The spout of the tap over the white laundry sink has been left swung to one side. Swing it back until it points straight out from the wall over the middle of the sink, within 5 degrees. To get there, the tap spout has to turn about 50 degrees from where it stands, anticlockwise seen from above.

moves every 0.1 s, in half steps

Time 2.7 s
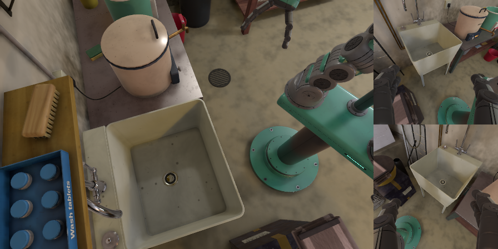C568 R558641385458568440414493551126t500425646i512574647m488574647e650594424 L619650274425563521526499597126t500575645i512426647m488426647e732597277

hold
R494500494t500506500i500494500m500494500
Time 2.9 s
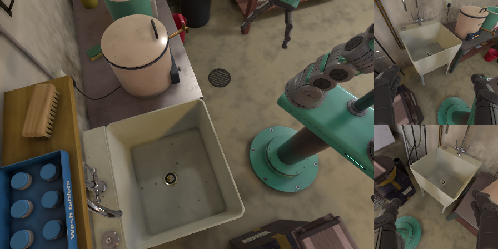C568 R558641385458568440415493551126t500425646i512574647m488574647e651594424 L619650274425562521526499597126t500575645i512426647m488426647e732597277

R486500482t500512500i500489500m500489500
R474502464501500497500t500511500i500489500m500489500
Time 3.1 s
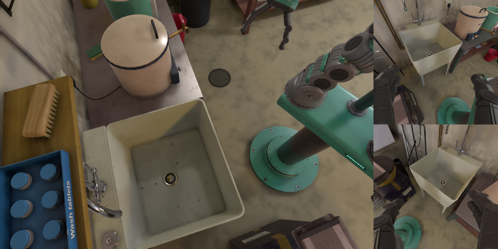C568 R556641382459568440414494551115t500433646i512565647m488565647e649593423 L619650274425562521526499597126t500575645i512426647m488426647e732597277

R459502445t500510499i500490499m500490499
R447502429498502496500t500507500i500489500m500489500
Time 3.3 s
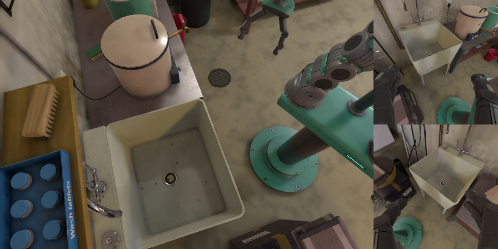C568 R553641378460569440414494551106t500438646i512561647m488561647e644591421 L619650274425563521526499597126t500575645i512426647m488426647e732597277

R441502418t500506500i500489500m500489500
R438502413497504499500t500505500i500488500m500488500
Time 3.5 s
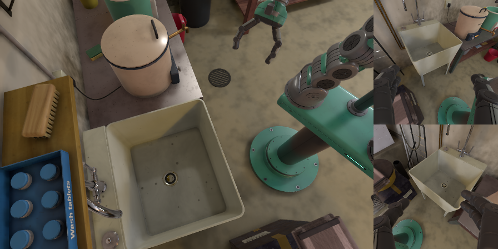C568 R544641366461569440415497552093t500442646i512553647m488553647e636587417 L619650274425563521526499597126t500575645i512426647m488426647e732597277

R437502411497506499500t500506500i500489500m500489500
R435504412497506499500t500507500i500489500m500489500
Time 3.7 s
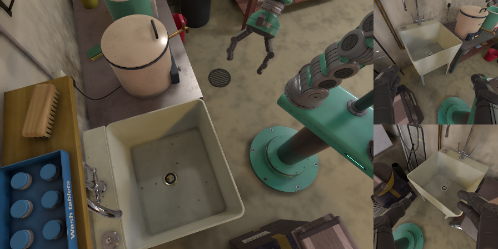C568 R538642357460570440416498553083t500446646i512546647m488546647e629585412 L619650274425563521526499597126t500575645i512426647m488426647e732597277

R436504414497506499500t500508500i500495500m500495500
R434504413498508501500t500509500i500495500m500495500
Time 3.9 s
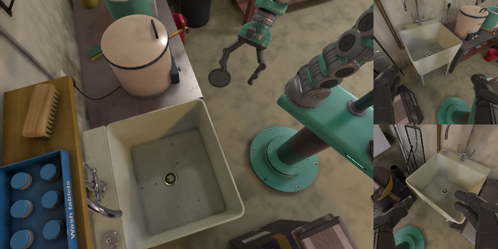C568 R530642347460570441417499555075t500451646i512542647m488542647e620582406 L619650274425563521526499597126t500575645i512426647m488426647e732597277

R435504412498510501500t500509500i500497500m500497500
R435504412498510501500t500498500i500499500m500499500
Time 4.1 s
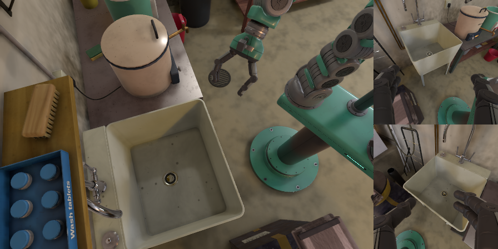C568 R523643337458570442419499558067t500456646i512540647m488540647e613581399 L619650274425563521526499597126t500575645i512426647m488426647e732597277

R438506413497510499500t500506499i500491499m500491499
R438508413497512499500t500502500i500499500m500499500
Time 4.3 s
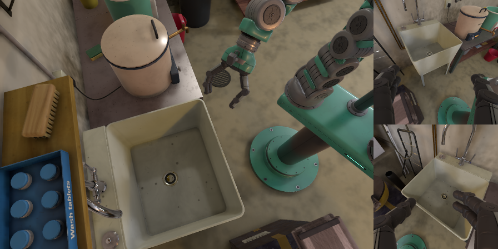C568 R518644330458570443420500560068t500454646i512539647m488539647e606580391 L619650274425563521526499597126t500575645i512426647m488426647e732597277

R436506414498514501500t500504500
R435508415499514503500t500503500
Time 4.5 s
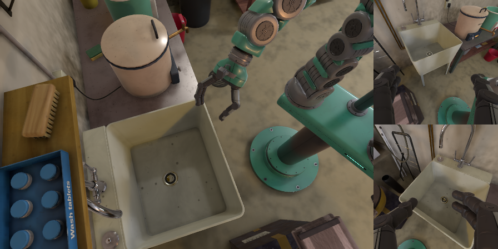C568 R509644318455571446424501565063t500458646i512538647m488538647e600580381 L619650274425563521526499597126t500575645i512426647m488426647e732597277

R436508414497514504500t500502500
R435512415496514502500
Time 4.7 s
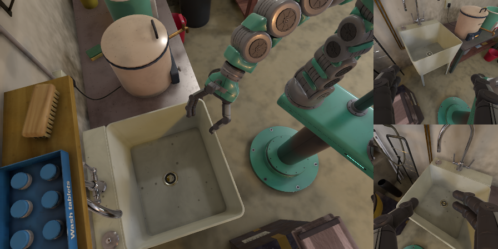C568 R502646309452570448427501568062t500459646i512539647m488539647e594581371 L619650274425563521526499597126t500575645i512426647m488426647e732597277

R435510416497516504500
R435510416497518504500
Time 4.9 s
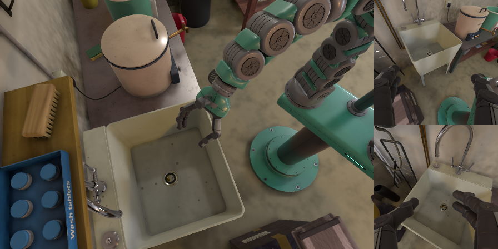C568 R497646302449570450430500571062t500460646i512539647m488539647e589582361 L619650274425563521526499597126t500575645i512426647m488426647e732597277

R435514419497518504500
R435512419497518504500
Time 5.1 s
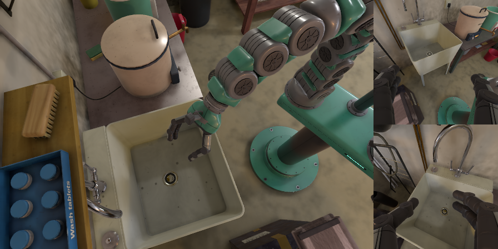C568 R488648291445570454436500577062t500460646i512539647m488539647e585585350 L619650274425563521526499597126t500575645i512426647m488426647e732597277

R435516419497518504500
R433514420497518506500
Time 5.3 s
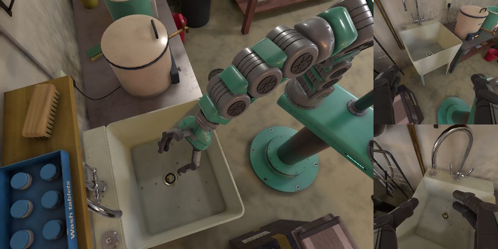C568 R481650282441569458441500581062t500460646i512539647m488539647e580590340 L619650274425563521526499597126t500575645i512426647m488426647e732597277

R431520421497520506500
R432518423495520507500
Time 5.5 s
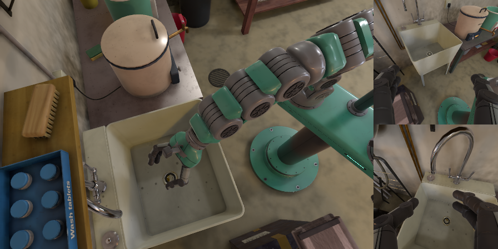C568 R476651275438568461446499584062t500460646i512539647m488539647e575596330 L619650274425563521526499597126t500575645i512426647m488426647e732597277

R431524426497520506500
R435526433497520506500e435564453
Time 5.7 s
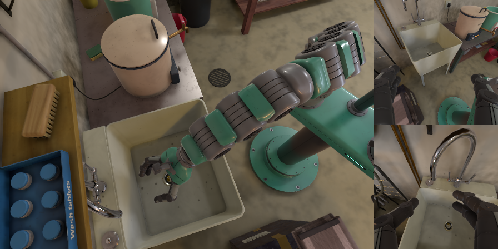C568 R467655265433567467454498589062t500460646i512539647m488539647e569604323 L619650274425563521526499597126t500575645i512426647m488426647e732597277

R440526441494518506500e436552464
R444524450494516506500e438552467
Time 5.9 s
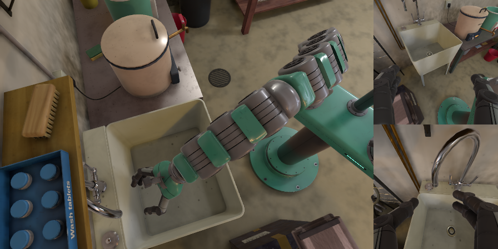C568 R461658259430565470460500592062t500460646i512539647m488539647e562610319 L619650274425562521526499597126t500575645i512426647m488426647e732597277

R446526458497518506500e438560469 L500500500
R447528465497518506500e443560469
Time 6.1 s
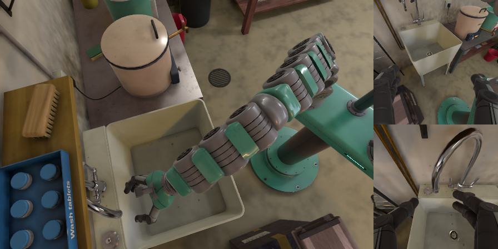C568 R456660256428564473465500594062t500460646i512539647m488539647e554617315 L619650274425562521526499597126t500575645i512426647m488426647e732597277

R460526476497512504500e457548475 L500500500
R474516489499508503500
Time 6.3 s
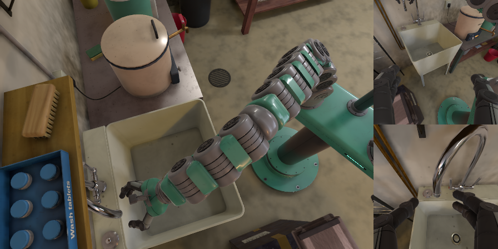C568 R451663252426563477470500595062t500460646i512539647m488539647e549623312 L619650274425562521526499597126t500575645i512426647m488426647e732597277

R486506499499506503500 L500500500
hold
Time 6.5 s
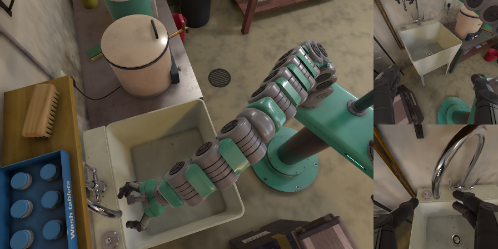C568 R450664252425562478472500596062t500460646i512539647m488539647e547625312 L619650274425562521526499597126t500575645i512426647m488426647e732597277

hold
R501500502
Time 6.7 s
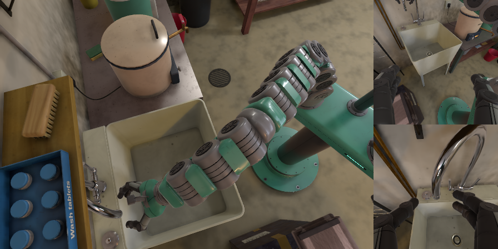C568 R450664252425562478472500596062t500460646i512539647m488539647e548625311 L619650274425562521526499597126t500575645i512426647m488426647e732597277

R500502500t500503500i500497500m500497500
R495506498t500505500i500495500m500495500
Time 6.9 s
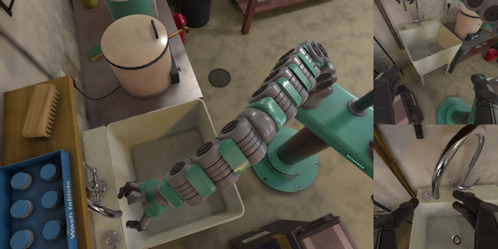C568 R450664252425562478472500596062t500460646i512539647m488539647e548625311 L619650274425562521526499597126t500575645i512426647m488426647e732597277

R487512498t500505500
R478520496t500505500i500495500m500495500
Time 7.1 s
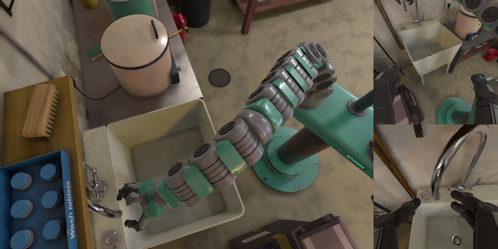C568 R448666252425562478472500596054t500464646i512535647m488535647e546626311 L619650274425562521526499597126t500575645i512426647m488426647e732597277

R471524493t500505500i500495500m500495500
R470526491t500505500i500495500m500495500
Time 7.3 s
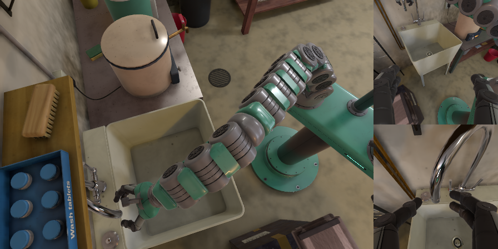C568 R445669251425563478472500596048t500467646i512532647m488532647e543630311 L619650274425562521526499597126t500575645i512426647m488426647e732597277

R472526490t500505500i500495500m500495500
R475522491t500505500i500494500m500494500
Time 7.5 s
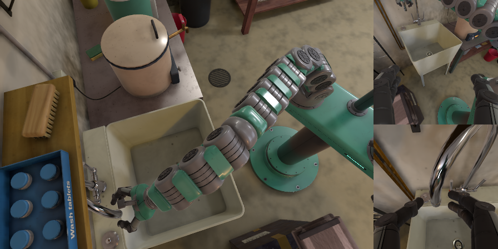C568 R442671250425562478472500596043t500470646i512530647m488530647e539635310 L619650274425562521526499597126t500575645i512426647m488426647e732597277

R478522493t500506500i500494500m500494500
R484516495t500506500i500494500m500494500
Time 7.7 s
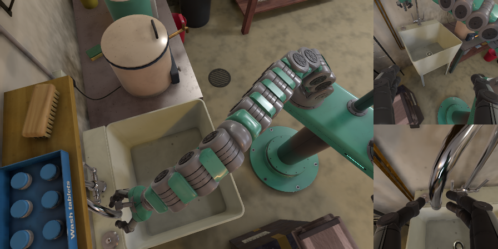C568 R440673249425563478472500596038t500472646i512527647m488527647e536638309 L619650274425562521526499597126t500575645i512426647m488426647e732597277

R489506497t500506500i500494500m500494500
Rt500506500i500494500m500494500
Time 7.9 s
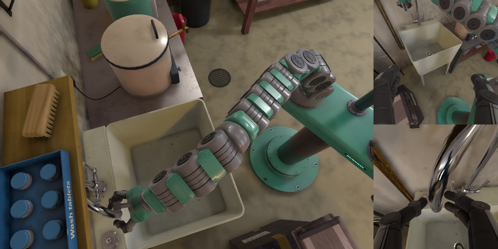C568 R439674249425562478472500596029t500477646i512523647m488523647e535640309 L619650274425562521526499597126t500575645i512426647m488426647e732597277

R498502501t500506500i500494500m500494500
Rt500506500i500494500m500494500
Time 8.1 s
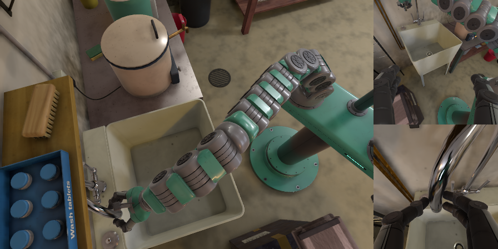C568 R438674249425562478472500596022t500480646i512519647m488519647e535640309 L619650274425562521526499597126t500575645i512426647m488426647e732597277

Rt500506500i500494500m500494500
Rt500500499i500494500m500494500
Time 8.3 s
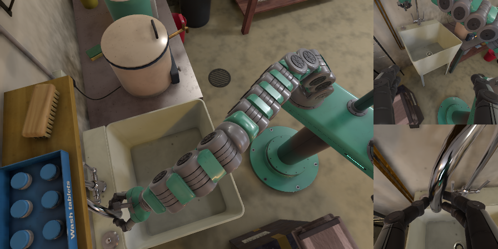C568 R438674249425562478472500596018t500481646i512517647m488517647e535640309 L619650274425562521526499597126t500575645i512426647m488426647e732597277

Rt500500499i500497499m500499499
Rt500510496i500494497m500493497
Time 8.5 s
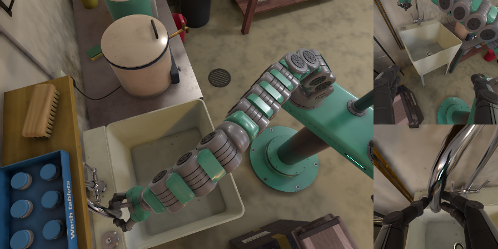C568 R438674249425562478472500596019t500480646i512515647m488517647e535640309 L619650274425562521526499597126t500575645i512426647m488426647e732597277

R500500500500498500500t500519493i500490495m500488495
Rt500525489i500485493m500484493
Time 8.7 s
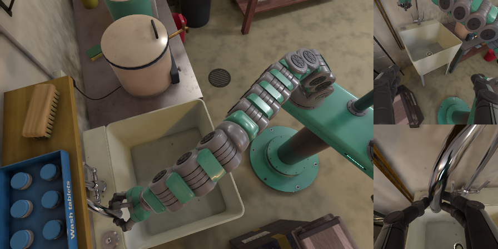C568 R438674249425562478471500596016t500482645i512515646m488516647e535640309 L619650274425562521526499597126t500575645i512426647m488426647e732597277

R500500500t500523490
Rm500483493
R505500504500498500500
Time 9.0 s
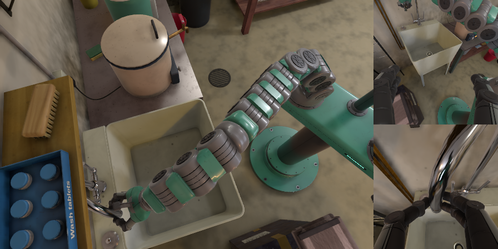C568 R438674249425562477471500596015t500483645i512515646m488516646e535640309 L619650274425562521526499597126t500575645i512426647m488426647e732597277

R509500513500494500500
R515498524500490500500
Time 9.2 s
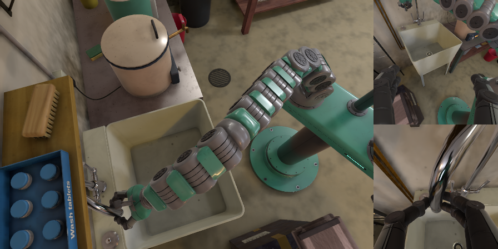C568 R439674250425562477470500595015t500483645i512515646m488516646e536637311 L619650274425562521526499597126t500575645i512426647m488426647e732597277

R518500534500486500500e529450541
R522500545499482498500
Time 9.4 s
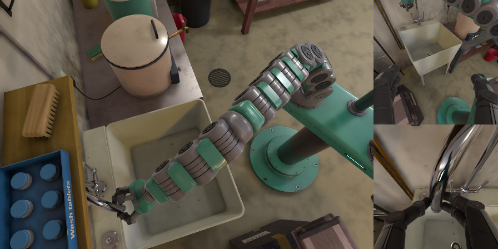C568 R441674253427562472464499593015t500483645i512515646m488517646e539632315 L619650274425563521526499597126t500575645i512426647m488426647e732597277

R521502552499480498500
R517500554500480500500
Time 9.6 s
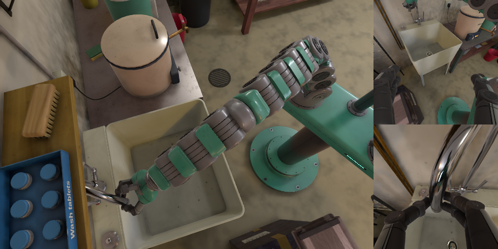C568 R443674259429562466457500590015t500484645i512516646m488517647e543626320 L619650274425563521526499597126t500575645i512426647m488426647e732597277

R514500556500482500500
R509500556499482498500
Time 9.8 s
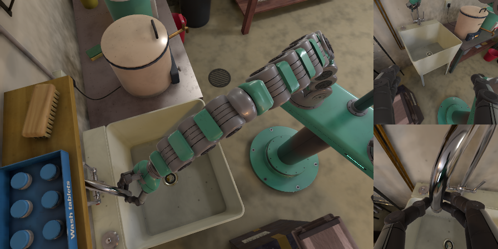C568 R445674265432562461450500587015t500484645i512516646m488518647e546621324 L619650274425563521526499597126t500575645i512426647m488426647e732597277

R506498558499482498500
R501500558500482500500
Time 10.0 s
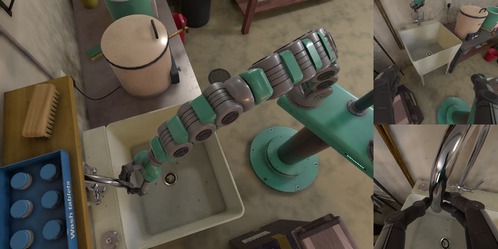C568 R446674271435562456444500583015t500484645i512516646m488518647e546616329 L619650274425562521526499597126t500575645i512426647m488426647e732597277

R499498557500482500500t500519491i500483493m500480492
R497498554502482499500
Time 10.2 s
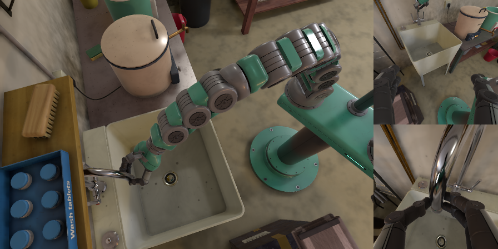C568 R446674277438562451438500579015t500485644i512516647m488518647e545613336 L619650274425562521526499597126t500575645i512426647m488426647e732597277

R494500548500484500500
R494500544499486498500
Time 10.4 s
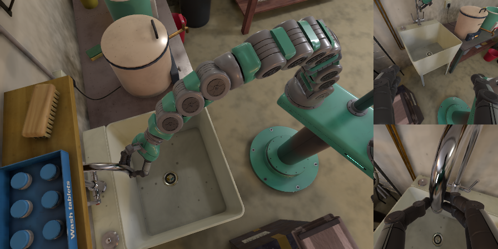C568 R445674282442562447433500574015t500485644i512515647m488518647e542612342 L619650274425562521526499597126t500575645i512426647m488426647e732597277

R493500538499490498500
R495500525500494500500
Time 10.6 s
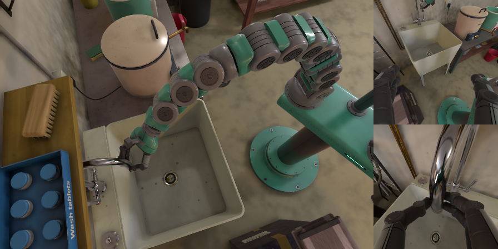C568 R445674286445562445429500571015t500485644i512515647m488519647e539612347 L619650274425562521526499597126t500575645i512426647m488426647e732597277

R497500515500496500500
R498500510t500518493m500478491
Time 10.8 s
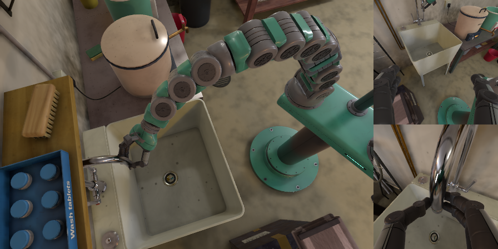C568 R444674288446562443428500569015t500485644i512515647m488519647e538612349 L619650274425562521526499597126t500575645i512426647m488426647e732597277

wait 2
R503500501t500514495i500487495m500483494
R504498503t500505498i500496498m500494498
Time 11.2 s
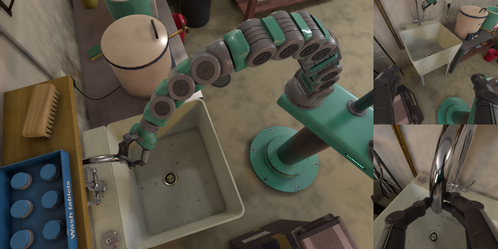C568 R444674288446562443427500569015t500485645i512515647m488519648e538612350 L619650274425562521526499597126t500575645i512426647m488426647e732597277

Rt500499500i500501500m500501500
R504498503
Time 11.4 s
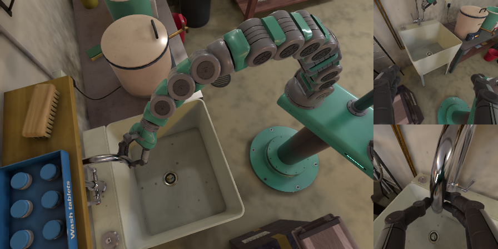C568 R444674289446562443428500569017t500484645i512517647m488521648e538612350 L619650274425563521526499597126t500575645i512426647m488426647e732597277

R505498502t500498500i500501500m500501500
R504496500t500498499i500501499m500501499
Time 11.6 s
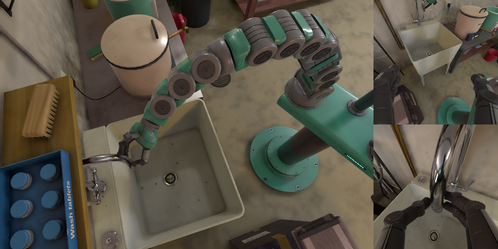C568 R444674289446562443428500569020t500483645i512519648m488521648e539611350 L619650274425563521526499597126t500575645i512426647m488426647e732597277

R504496503t500494500i500506499m500505499
R505496504t500488500i500511498m500510498
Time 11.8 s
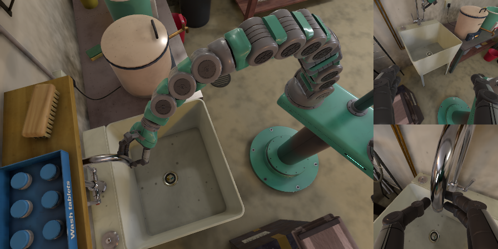C568 R445673289446562443428500569023t500481644i512521647m488522647e539611350 L619650274425563521526499597126t500575645i512426647m488426647e732597277

R507492505t500483501i500518498m500513499
R512488510t500481501i500518500m500516500
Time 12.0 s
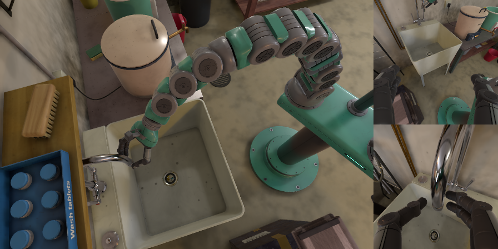C568 R445673290446562443428500569034t500475645i512526647m488527647e540610351 L619650274425562521526499597126t500575645i512426647m488426647e732597277

R519480519t500480500i500518500m500517500
R525472525t500480500i500517500m500518500e530474514
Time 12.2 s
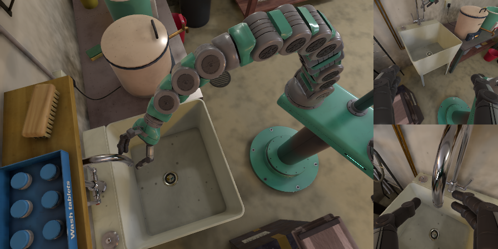C568 R448670292446562444428500569061t500461646i512540647m488539647e542608352 L619650274425563521526499597126t500575645i512426647m488426647e732597277

R529462534t500481500i500517500m500518500
R536456538t500481500i500518500m500519500
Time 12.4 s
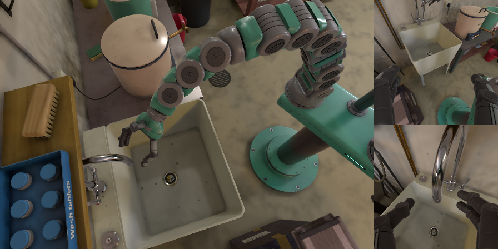C568 R451667295445562444428500570084t500449646i512550647m488550647e546604354 L619650274425563521526499597126t500575645i512426647m488426647e732597277

R539454540t500481500i500518500m500519500
R538460538t500481500i500514501m500518500
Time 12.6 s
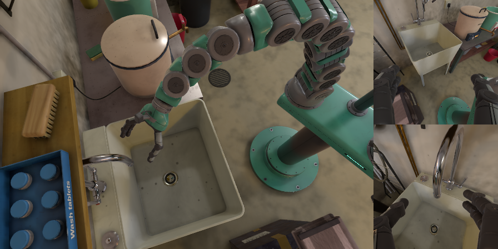C568 R455662300445562444428500570107t500437646i512561647m488562647e551600358 L619650274425563521526499597126t500575645i512426647m488426647e732597277

R531462533t500489500i500512500m500512499
R524468528t500495500i500508500
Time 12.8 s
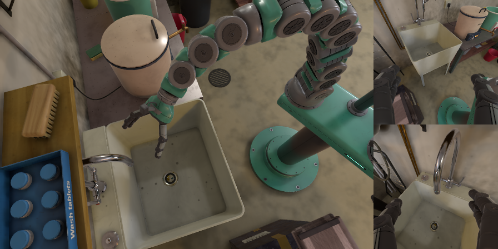C568 R459657303445562443428500569126t500426646i512570647m488572647e555597361 L619650274425563521526499597126t500575645i512426647m488426647e732597277

R517480520t500499500
R511486512m500501500
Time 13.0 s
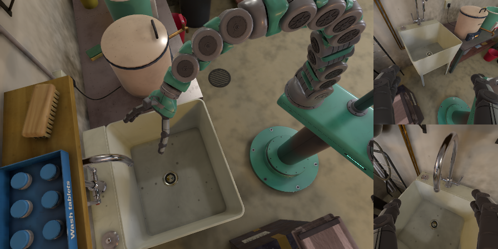C568 R461655306445562444428500570126t500426646i512574647m488573647e558595363 L619650274425563521526499597126t500575645i512426647m488426647e732597277

R506492506
hold
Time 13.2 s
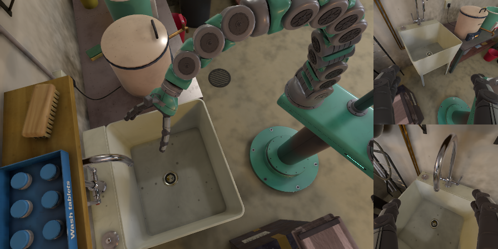C568 R462654307446562444428500569126t500425646i512575647m488574646e558594363 L619650274425563521526499597126t500575645i512426647m488426647e732597277

hold
hold
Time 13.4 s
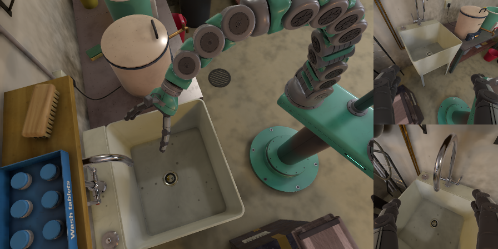C568 R462654307446562444428500569126t500425646i512574647m488574647e558594363 L619650274425562521526499597126t500575645i512426647m488426647e732597277

hold
hold
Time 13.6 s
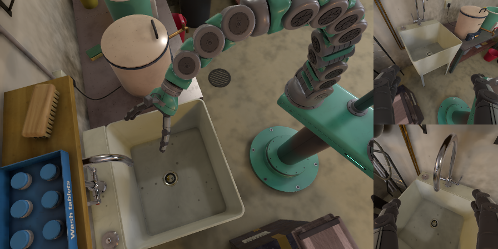C568 R462654307446562444428500569126t500425646i512574647m488574647e558594363 L619650274425562521526499597126t500575645i512426647m488426647e732597277

hold
hold
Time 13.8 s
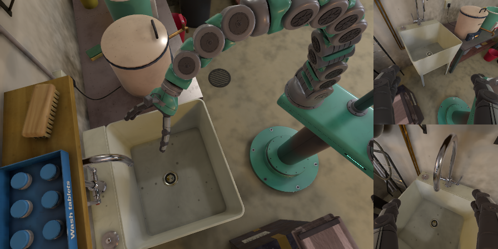C568 R462654307446562444428500569126t500425646i512574647m488574647e558594363 L619650274425562521526499597126t500575645i512426647m488426647e732597277

hold
hold
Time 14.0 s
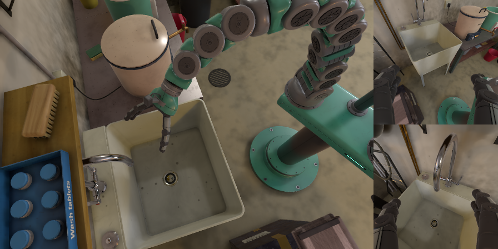C568 R462654307446562444428500569126t500425646i512574647m488574647e558594363 L619650274425562521526499597126t500575645i512426647m488426647e732597277

done
